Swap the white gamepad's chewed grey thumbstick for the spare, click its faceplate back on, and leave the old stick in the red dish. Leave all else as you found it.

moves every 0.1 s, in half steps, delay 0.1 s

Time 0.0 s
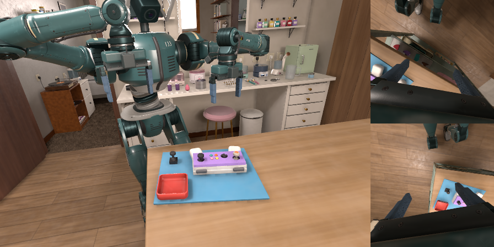C524 R459540393501600499587500549110e385497390 L538560434500600500587500550110e585518491

hold
B505502497
B516507489
B528513482
B533515479
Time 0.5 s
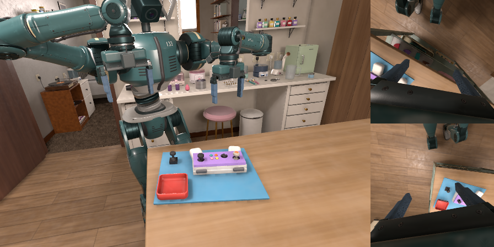C524 R461540390501600499588500547110e387497388 L541560428500600500588500548110e590518484

B527512483
B513505491
hold
hold
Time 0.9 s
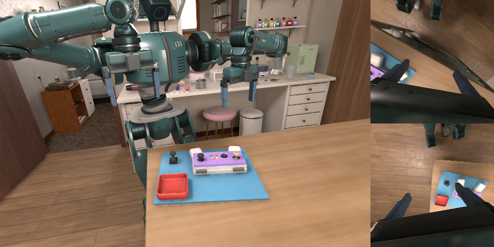C524 R464540384501600500590500544110e390497386 L545560420500600500589500545110e596518474

hold
hold
hold
hold
R528526501486512487460 L498504460500482500466
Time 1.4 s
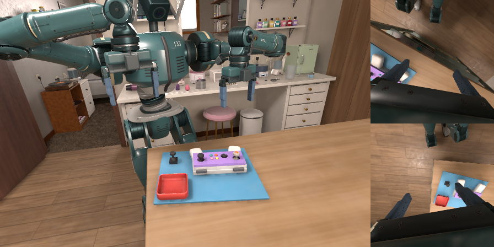C524 R463540385501600499590500544110e390497386 L545560420500600500589500545110e595518475

R554552502472522474460 L496510420500462500500
R564564501466526468460 L490514400500450500500
R567562502465528467460 L483514400500446500500
R570560502463528466460 L472514401499448498500
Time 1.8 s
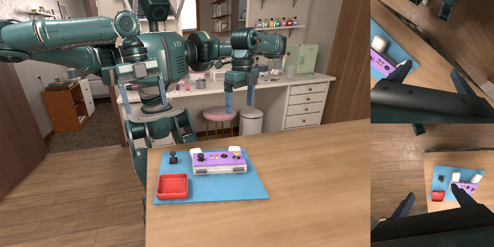C524 R472549384514597482594493533087e391499384 L544562407500600501577500564092e591519465

R569560501462528464460 L462516402497448499500
R569556496463528463460 L448516410497450499500e433494425
R569552492467526466460 L436516419497450499500
R574552489475518475460 L431520422497450499500
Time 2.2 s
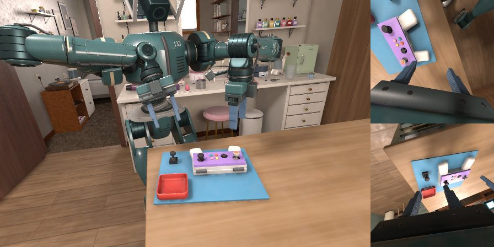C524 R489562384531581450595474515046e409504378 L534565385500600501544499590076e574518445

R576552485484510484460 L431528426497448499500
R573550480493504492467 L441536430498452501500
R565542477 L454540438498460501500
R543526483499500498500 L473530460497474499500
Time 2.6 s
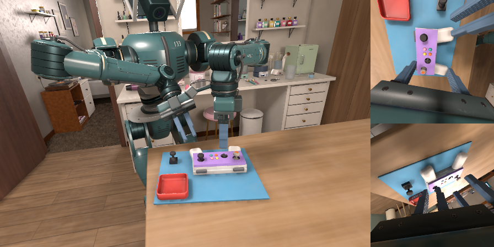C524 R504573380534572440593466511010e426512376 L521572370500600501509499600076e557522434

R521512493 L489514481497488499500
hold
R502502499
hold
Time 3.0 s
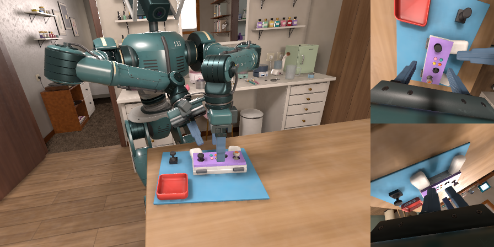C524 R508575378534572439593465512000e428513376 L519575366500600500501500600076e555523432

L499500498
hold
hold
hold
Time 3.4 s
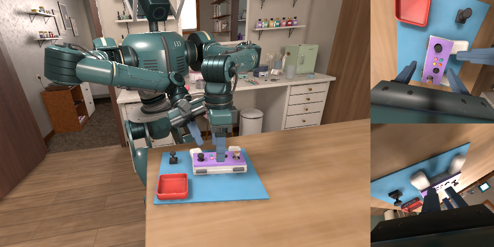C524 R508576378534572439593465512000e428513376 L519575366500600500501500600076e554523432

R497500511e505492502 L501510511
R495502519500502500500 L504518519
R497512515 L503528514
R499522507 L500530504
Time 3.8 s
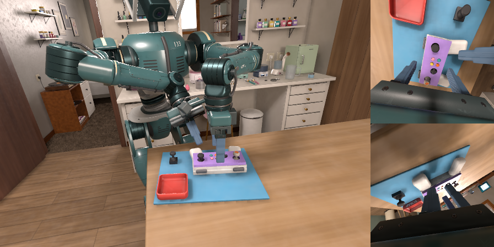C524 R508577381534572439593465511000e430513376 L519578368500600500501500600076e557525434

R500526500 L500526500
R500524500 L500516500
R500522500 L500506500
R500526500
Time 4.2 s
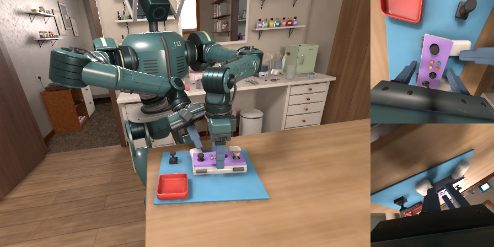C524 R507580381534571438593465511000e431516376 L519582368500600500501500600076e557527434

R500528500 L501502497500500500460
L501504497502500499460
L501502497502500499460
L501502497501500502460
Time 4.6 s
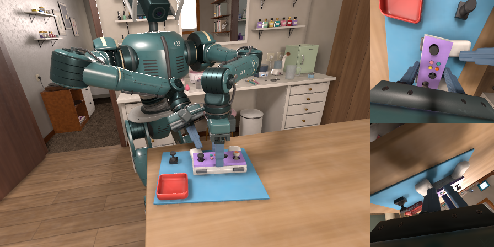C524 R507580381535570437593465512000e431516376 L519582368501600500501500600058e556527433

L502500499501500502490
L502500499500500500490
L502500499500500500490
hold
hold
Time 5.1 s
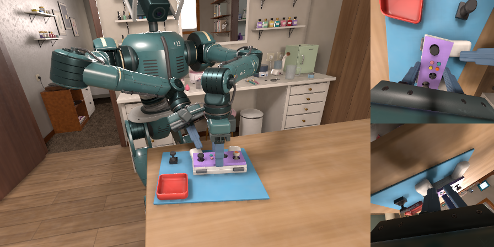C524 R507580381535570437593465512000e431516376 L519582368500600500501500600058e557527433

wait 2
L500494500
L500486500e503482501
L498476501e503480501
L500474500
L502472499
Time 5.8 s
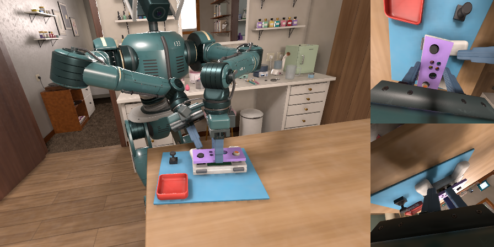C524 R507580381534570437593465512000e431516376 L519578369500600500501500600058e557524433

L503470496
L501476497
L501482497
L503490496
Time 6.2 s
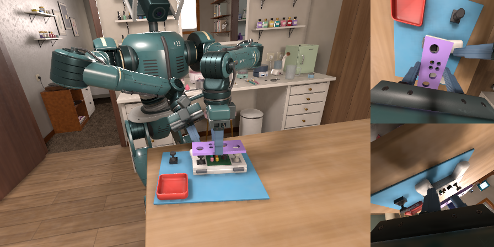C524 R507580381534570437593465512000e431516376 L519572369500600500501500600058e557521433

hold
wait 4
L503504496
hold
L503504496
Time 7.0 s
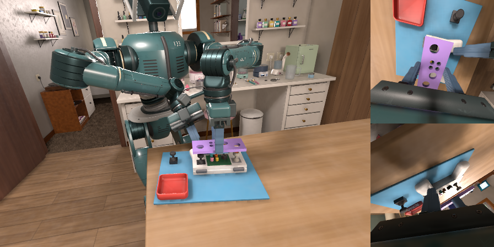C524 R507580381534570437593465512000e431516376 L519572368500600500501500600058e557521433

hold
hold
R500520500 L539502504
R500510500 L577500510
R500502500 L601498513
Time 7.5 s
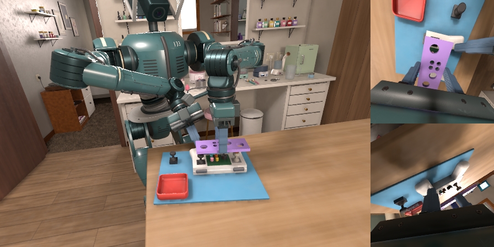C524 R508580381534571438593465511000e431516376 L527572369500600500501500600058e562522436

R500490500506500503530 L602498514
R502470499517500509500 L603498516
R507452496528500514500 L603498516
R523458487536500519500 L603498516
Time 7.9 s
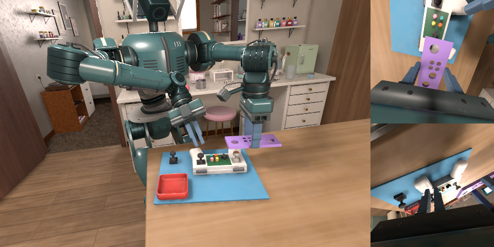C524 R508574380529579447595470507018e429511376 L549571373500600500501500600058e573522444

R538472479537500521500 L603498516502500499500
R551482472537500521500e522494502 L605498515e532484533
R555488467537500521500e555506508 L602498514
R556494464537500521500e574512514 L587496513
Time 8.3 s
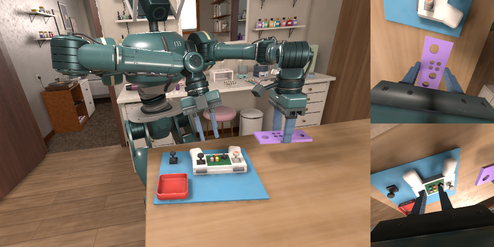C524 R517570375516594471599484501030e436509378 L570570376500600500501500600058e580520451

R557496466537500521500 L570500511
R550502467533500518500 L540500505
R544508471528500514500 L513500502
R528508480518500508500
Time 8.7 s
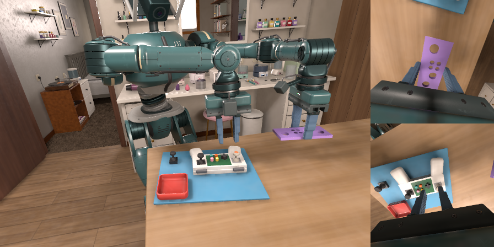C524 R528570368502600496600498499030e454513383 L580570378500600500501500600058e582520453

R513504490507500505500
R503500496501502502500
R501500497
hold
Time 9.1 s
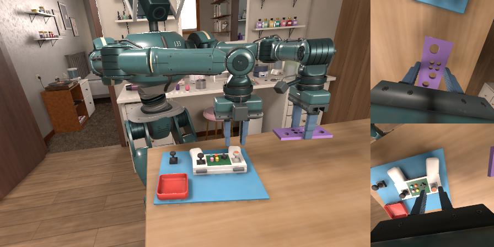C524 R530570367500600500600500498030e458514385 L580570378500600500501500600058e582520453

hold
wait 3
L498498501
hold
hold
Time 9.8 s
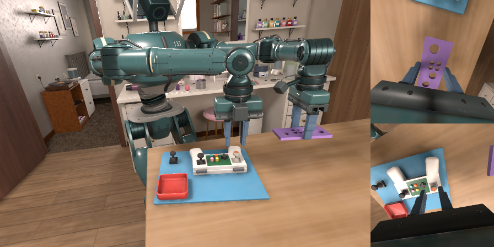C524 R530570367500600500600500498030e458514385 L580570378500600500501500600058e582520453

hold
R503516494500498500500
R505530488
R502536492501498502500
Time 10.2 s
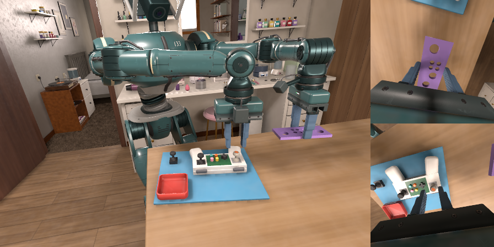C524 R531573365500600500600500499030e459516385 L580570378500600500501500600058e582520453

R502530499
R501522502
R500512500
hold
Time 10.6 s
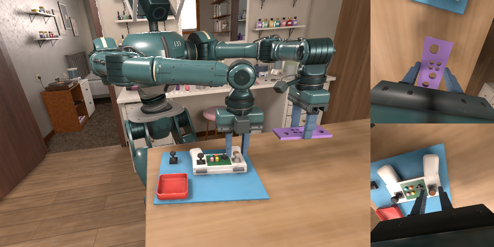C524 R531578365499600500600501499030e460519386 L580570378500600500501500600058e582520453

hold
R500500500500500500470
hold
hold
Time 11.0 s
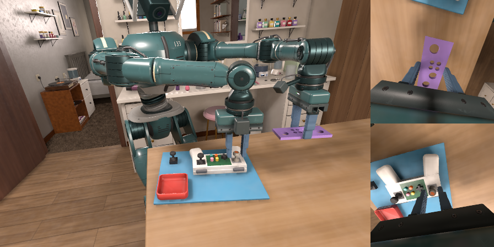C524 R531578365499600500600501499018e460519386 L580570378500600500501500600058e582520453

hold
hold
hold
R500494500
R500486500
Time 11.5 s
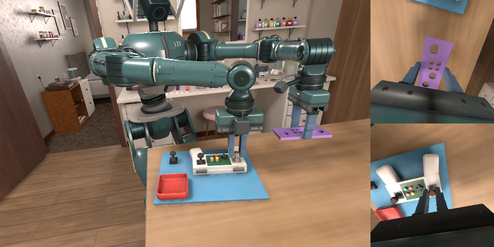C524 R531578365499600500600501499016e460519386 L580570378500600500501500600058e582520453

R500476500
R496468497
R478454489
R452448479
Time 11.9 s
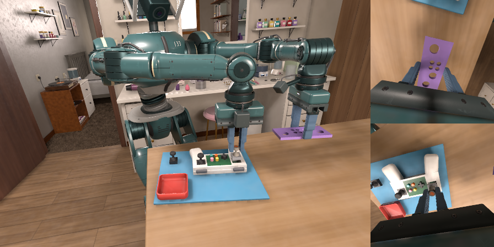C524 R529571364499600500600501500016e457515385 L580570378500600500501500600058e582520453

R424462467
R406486458
R397500454
R394502454
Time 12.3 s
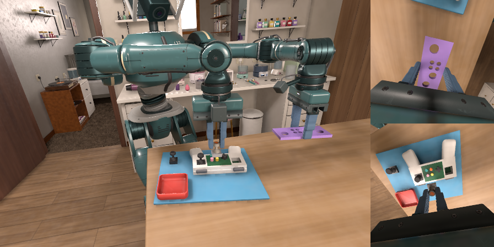C524 R511566356500600500600500499016e439512378 L580570378500600500501500600058e582520453

R394502454
R401506457
R424528467
R453548481
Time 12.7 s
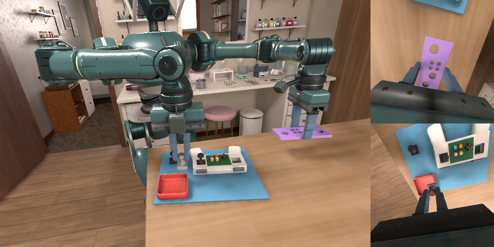C524 R490569348500600500600500499016e421514375 L580570378500600500501500600058e582520453

R478538489
R491516496 L501500502
hold
R500500500
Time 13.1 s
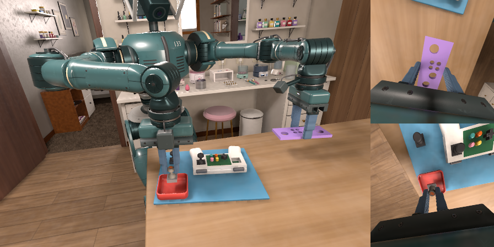C524 R487574346499600500600501499016e419516375 L580570378500600500501500600058e582520453

hold
hold
R500514500
R500528500
R500532500
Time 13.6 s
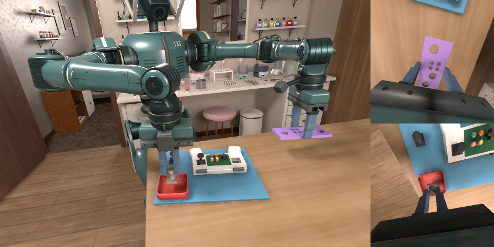C524 R487577346499600500600501499016e419518375 L580570378500600500501500600058e582520453

R500526500
R500518500
R500510500
R501506502
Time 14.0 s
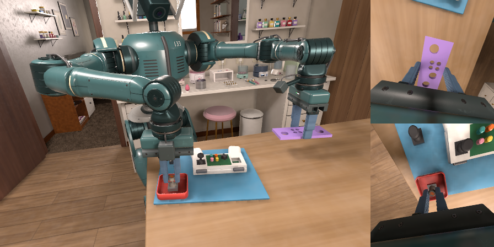C524 R487581346499600500600501499016e419519375 L580570378500600500501500600058e582520453

R501502502500500500514
hold
R500502500
hold
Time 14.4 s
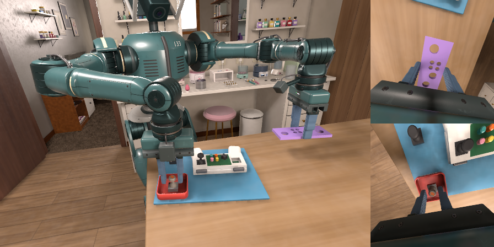C524 R487581346499600500600501499030e419520375 L580570378500600500501500600058e582520453

hold
hold
R500480500500500500503e498486501
R498460505e492476502
R499458535e483474503
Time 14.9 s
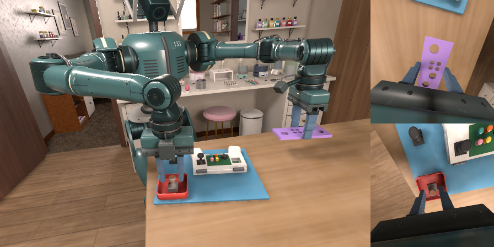C524 R487577347499600500600501499033e419517375 L580570378500600500501500600058e582520453

R497472568
R494486592
R495496599
R497504593502498499500
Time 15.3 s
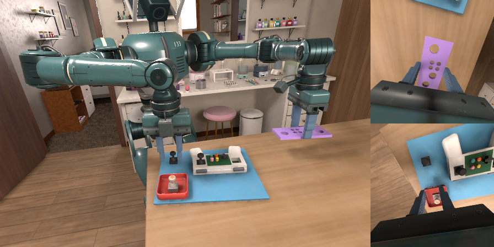C524 R486573364500600499600500499033e413514376 L580570378500600500501500600058e582520453

R496508580
R498508549
R500504521
hold
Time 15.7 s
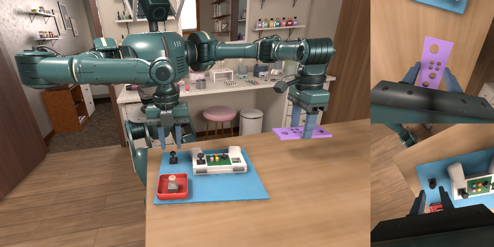C524 R486575375500600500600500500033e412515376 L580570378500600500501500600058e582520453

hold
R500500500
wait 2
R501522502500500500497
R502542503
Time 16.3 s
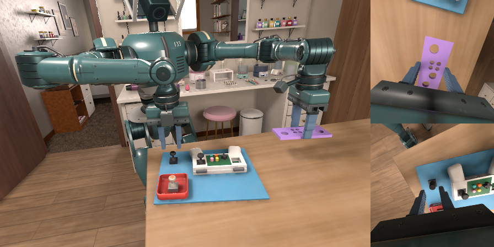C524 R486576375500600500600500500030e412515376 L580570378500600500501500600058e582520453

R502546503
R501536502
R500524500
R500512500
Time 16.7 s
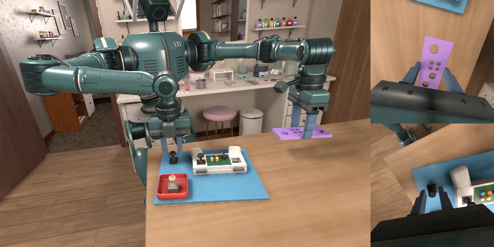C524 R486584376500600500600500500030e413519375 L580570378500600500501500600058e582520453

hold
hold
R500500500500500500469
hold
hold
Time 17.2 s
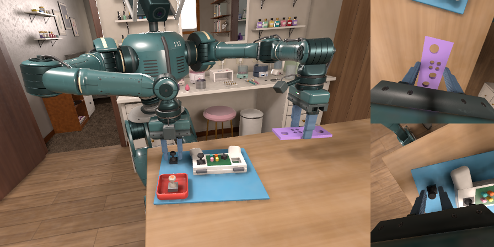C524 R487585376500600500600500500025e413520375 L580570378500600500501500600058e582520453

hold
hold
hold
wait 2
R500464500497500499500e494476501
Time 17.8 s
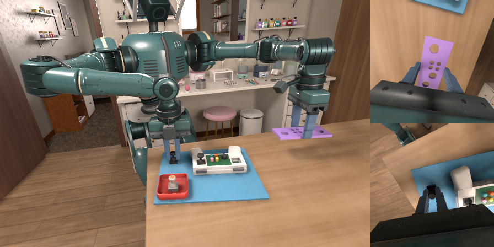C524 R487585376500600500600500500016e413520375 L580570378500600500501500600058e582520453

R505430497e499458503
R530422492496500497500
R561440487
R587464479499502498500
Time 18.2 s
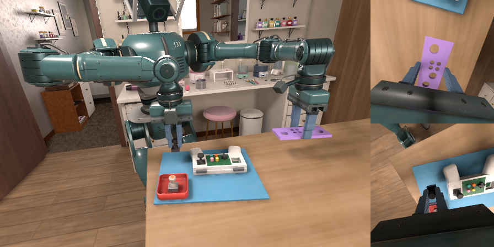C524 R493571374501600498600499500016e418512376 L580570378500600500501500600058e582520453

R601488476498502497500
R605500476
R605502476495500496500
R605506476
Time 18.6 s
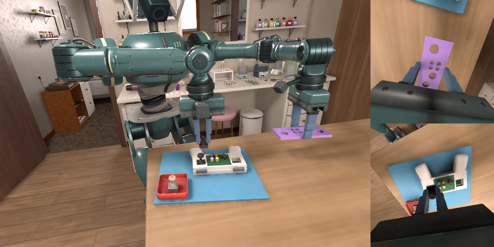C524 R515569369503600497600497499016e439513378 L580570378500600500501500600058e582520453

R598514475495502496500
R573532482
R540546489
R516540496
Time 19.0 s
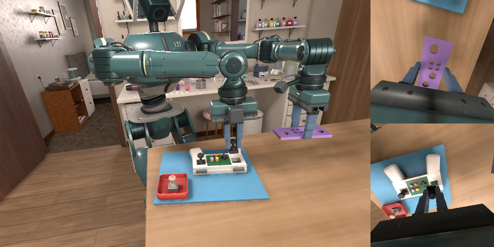C524 R530575365504600496600496499016e455517383 L580570378500600500501500600058e582520453

R505520497
hold
R502502499
hold
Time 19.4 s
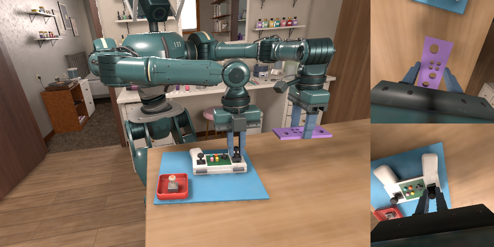C524 R531577365505600495600495499016e456518384 L580570378500600500501500600058e582520453

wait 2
R500502500500498500500
R502504499502496499500
R502506499
R500506500
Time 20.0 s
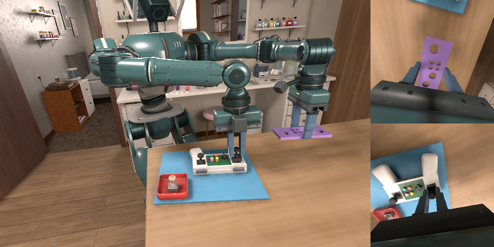C524 R531578365505600496600495500016e456519384 L580570378500600500501500600058e582520453

R497506504
R494504506
R494504506502500503500
R497508504505500504500
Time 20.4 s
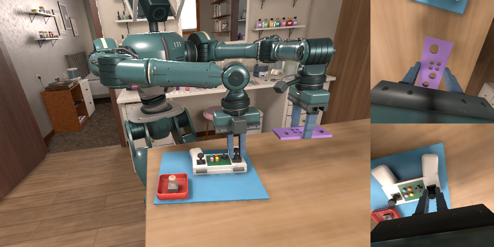C524 R531579366505600496600495500016e455519383 L580570378500600500501500600058e582520453

R501512502508500507500
R500514500508500507500
hold
hold
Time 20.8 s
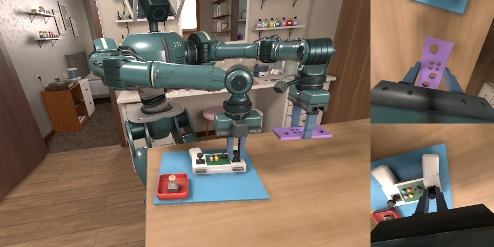C524 R531581366501600501600499500016e459521385 L580570378500600500501500600058e582520453

R500502500500500500510
R500502500500500500505
hold
hold
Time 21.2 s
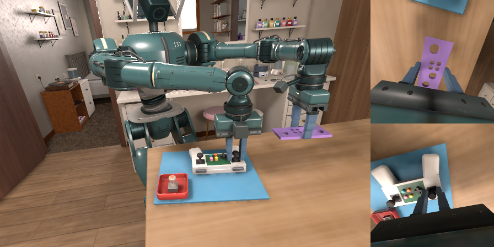C524 R531581366500600501600500501022e459521385 L580570378500600500501500600058e582520453

R500496500
R500484500
R500470500
R500458500
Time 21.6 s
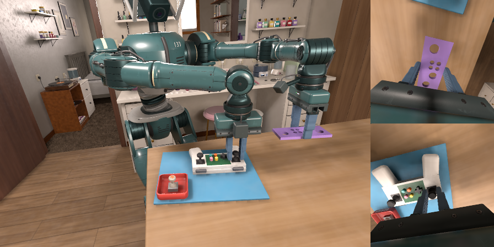C524 R531579366501600501600499500021e458520385 L580570378500600500501500600058e582520453

R494452501501500502538 L496500500
R472448507 L468502500
R443450513 L438504500
R417466519 L416504501
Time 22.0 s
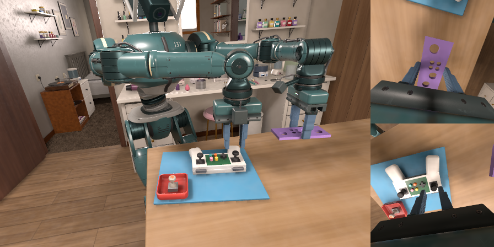C524 R527569367500600501600500500039e452514382 L575571378500600500501500600058e582521453

R400484526500500500500 L407504501e488500486
R394492527 L404506501e482498480
R394494527 L404506501e477498476
R392496528 L402506502
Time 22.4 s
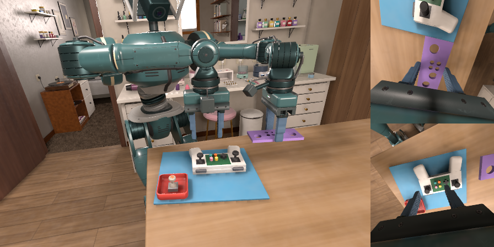C524 R506565372501600500600499501059e428511376 L556571378501600500501500600058e578521449

R392494528 L402504502
R394494527e396494507 L404506501
R396494528e400494514 L406506500
R406494525e409498518 L418504500
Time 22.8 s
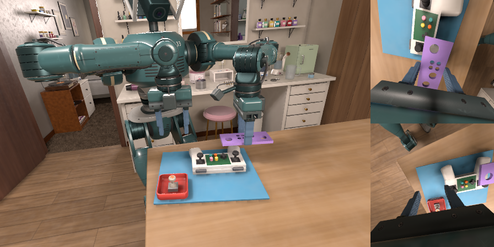C524 R483564378501600500600499501059e406510377 L535573378501600500501500600058e571522442

R424496519 L435502502
R458498512 L462502501
R487500505 L481502499
hold
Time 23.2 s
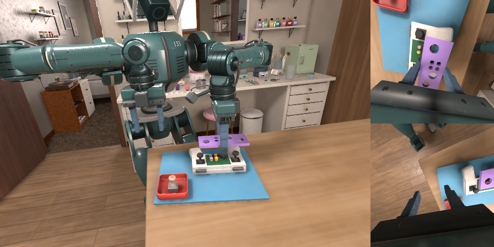C524 R470563382501600501600499501059e396510380 L523573378501600500501500600058e567522439

hold
hold
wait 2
L490500478502498499500
L482500455
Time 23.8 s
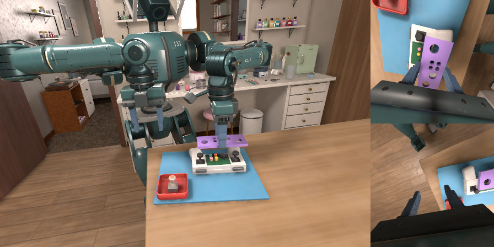C524 R470563382500600501600500501059e396511380 L523573378501600500500500600058e565522438

L481502453499500498500
L485502465
L493504479
L497508490
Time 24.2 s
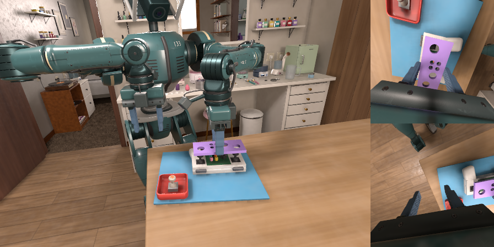C524 R470563382500600501600500501059e396510380 L519574369501600501500499600058e557522433

L499516498500498500500
L501522502
L501528502
L500534500
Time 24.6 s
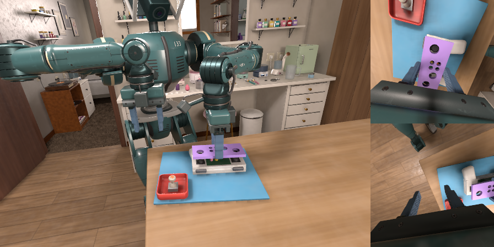C524 R470563382500600501600500501059e396510380 L519577369500600500499500600058e557524433

L500530500
L500518500
hold
L500510500
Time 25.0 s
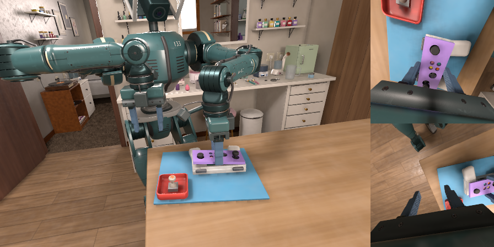C524 R470563382500600501600500501059e396511380 L519581369502600500499500600058e556526433

hold
hold
L500516500
L500524500
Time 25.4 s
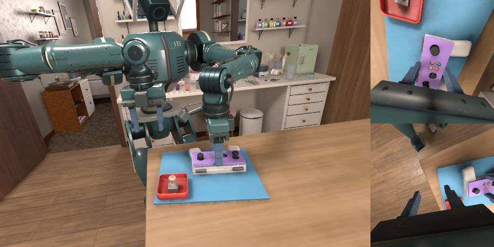C524 R470563382500600501600500501059e396511380 L519582369502600501499499600058e556526433

L500530500
L500536500
L500536500e500512500
L500534500e500510500
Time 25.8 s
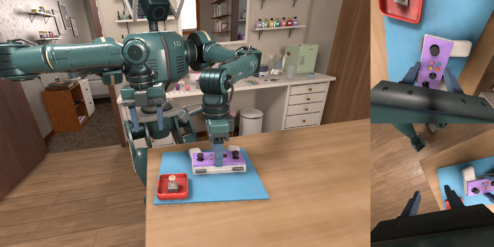C524 R470563382500600501600500501059e396510380 L519582369502600500499500600058e556526433

L500516500e504502503
L500500500
L500490500
L500484500
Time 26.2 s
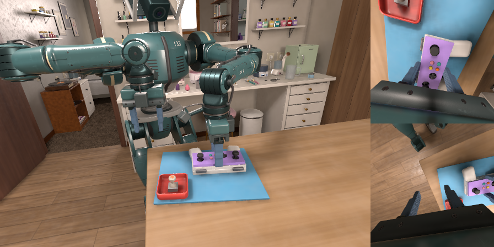C524 R470563382500600501600500500059e396511380 L519582369502600501499499600058e556526433

L500486500
R500500500
hold
L500496500
hold
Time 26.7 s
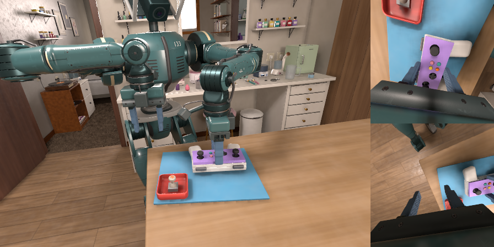C524 R470563382500600501600500501059e396511380 L519580369501600501499499600057e556525433

hold
hold
L500508500
L500514500
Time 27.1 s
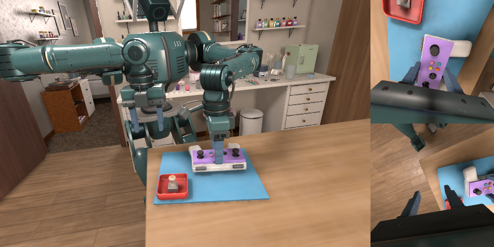C524 R470563382500600501600500501059e396511380 L519580369501600501499499600057e556525433

L500512500
L498506501500500500515
hold
L500502500
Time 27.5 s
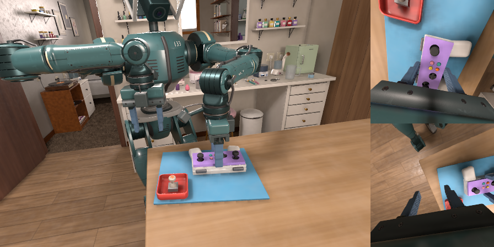C524 R470563382500600501600500501059e396511380 L518582369501600501499500600069e556526433

hold
L500498500500500500508
L500486500
L500470500
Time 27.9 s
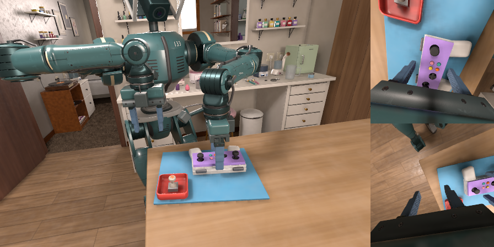C524 R470563382500600501600500501059e396511380 L519581369501600501499499600080e556526433

L502442503
L505420509
L518416529
L533428550e554460532
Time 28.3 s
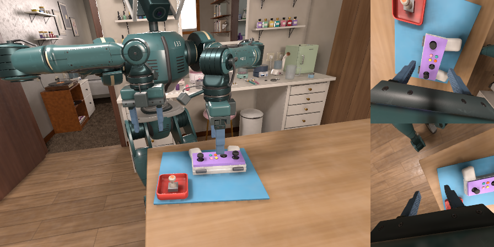C524 R470563382500600501600500501059e396511380 L520566371501600500499500600080e559519435

L538444561
L534460557
L519480535
L507492512
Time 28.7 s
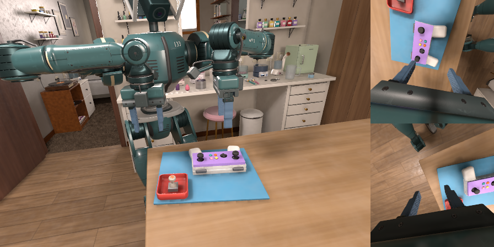C524 R470563382500600501600500501059e396511380 L527557382501600500499500600080e570514442

hold
hold
hold
hold
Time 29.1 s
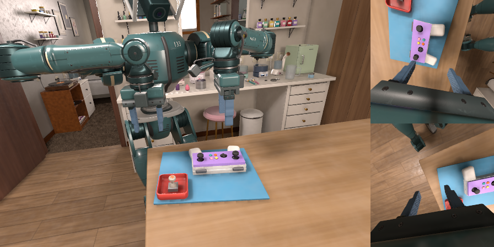C524 R470563382500600501600500500059e396511380 L527557382501600500499500600080e570514442

hold
hold
hold
hold
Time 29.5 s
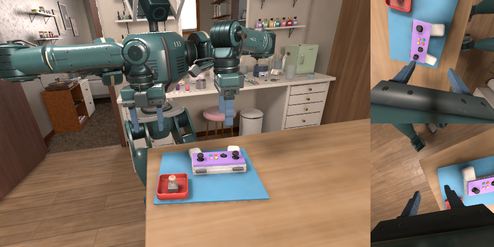C524 R470563382500600501600500501059e396511380 L527557382501600500499500600080e570514442

hold
hold
hold
hold
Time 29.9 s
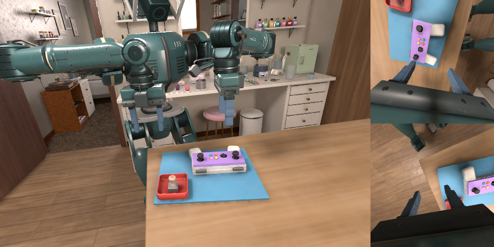C524 R470563382500600501600500501059e396511380 L527557382501600500499500600080e570514442

done
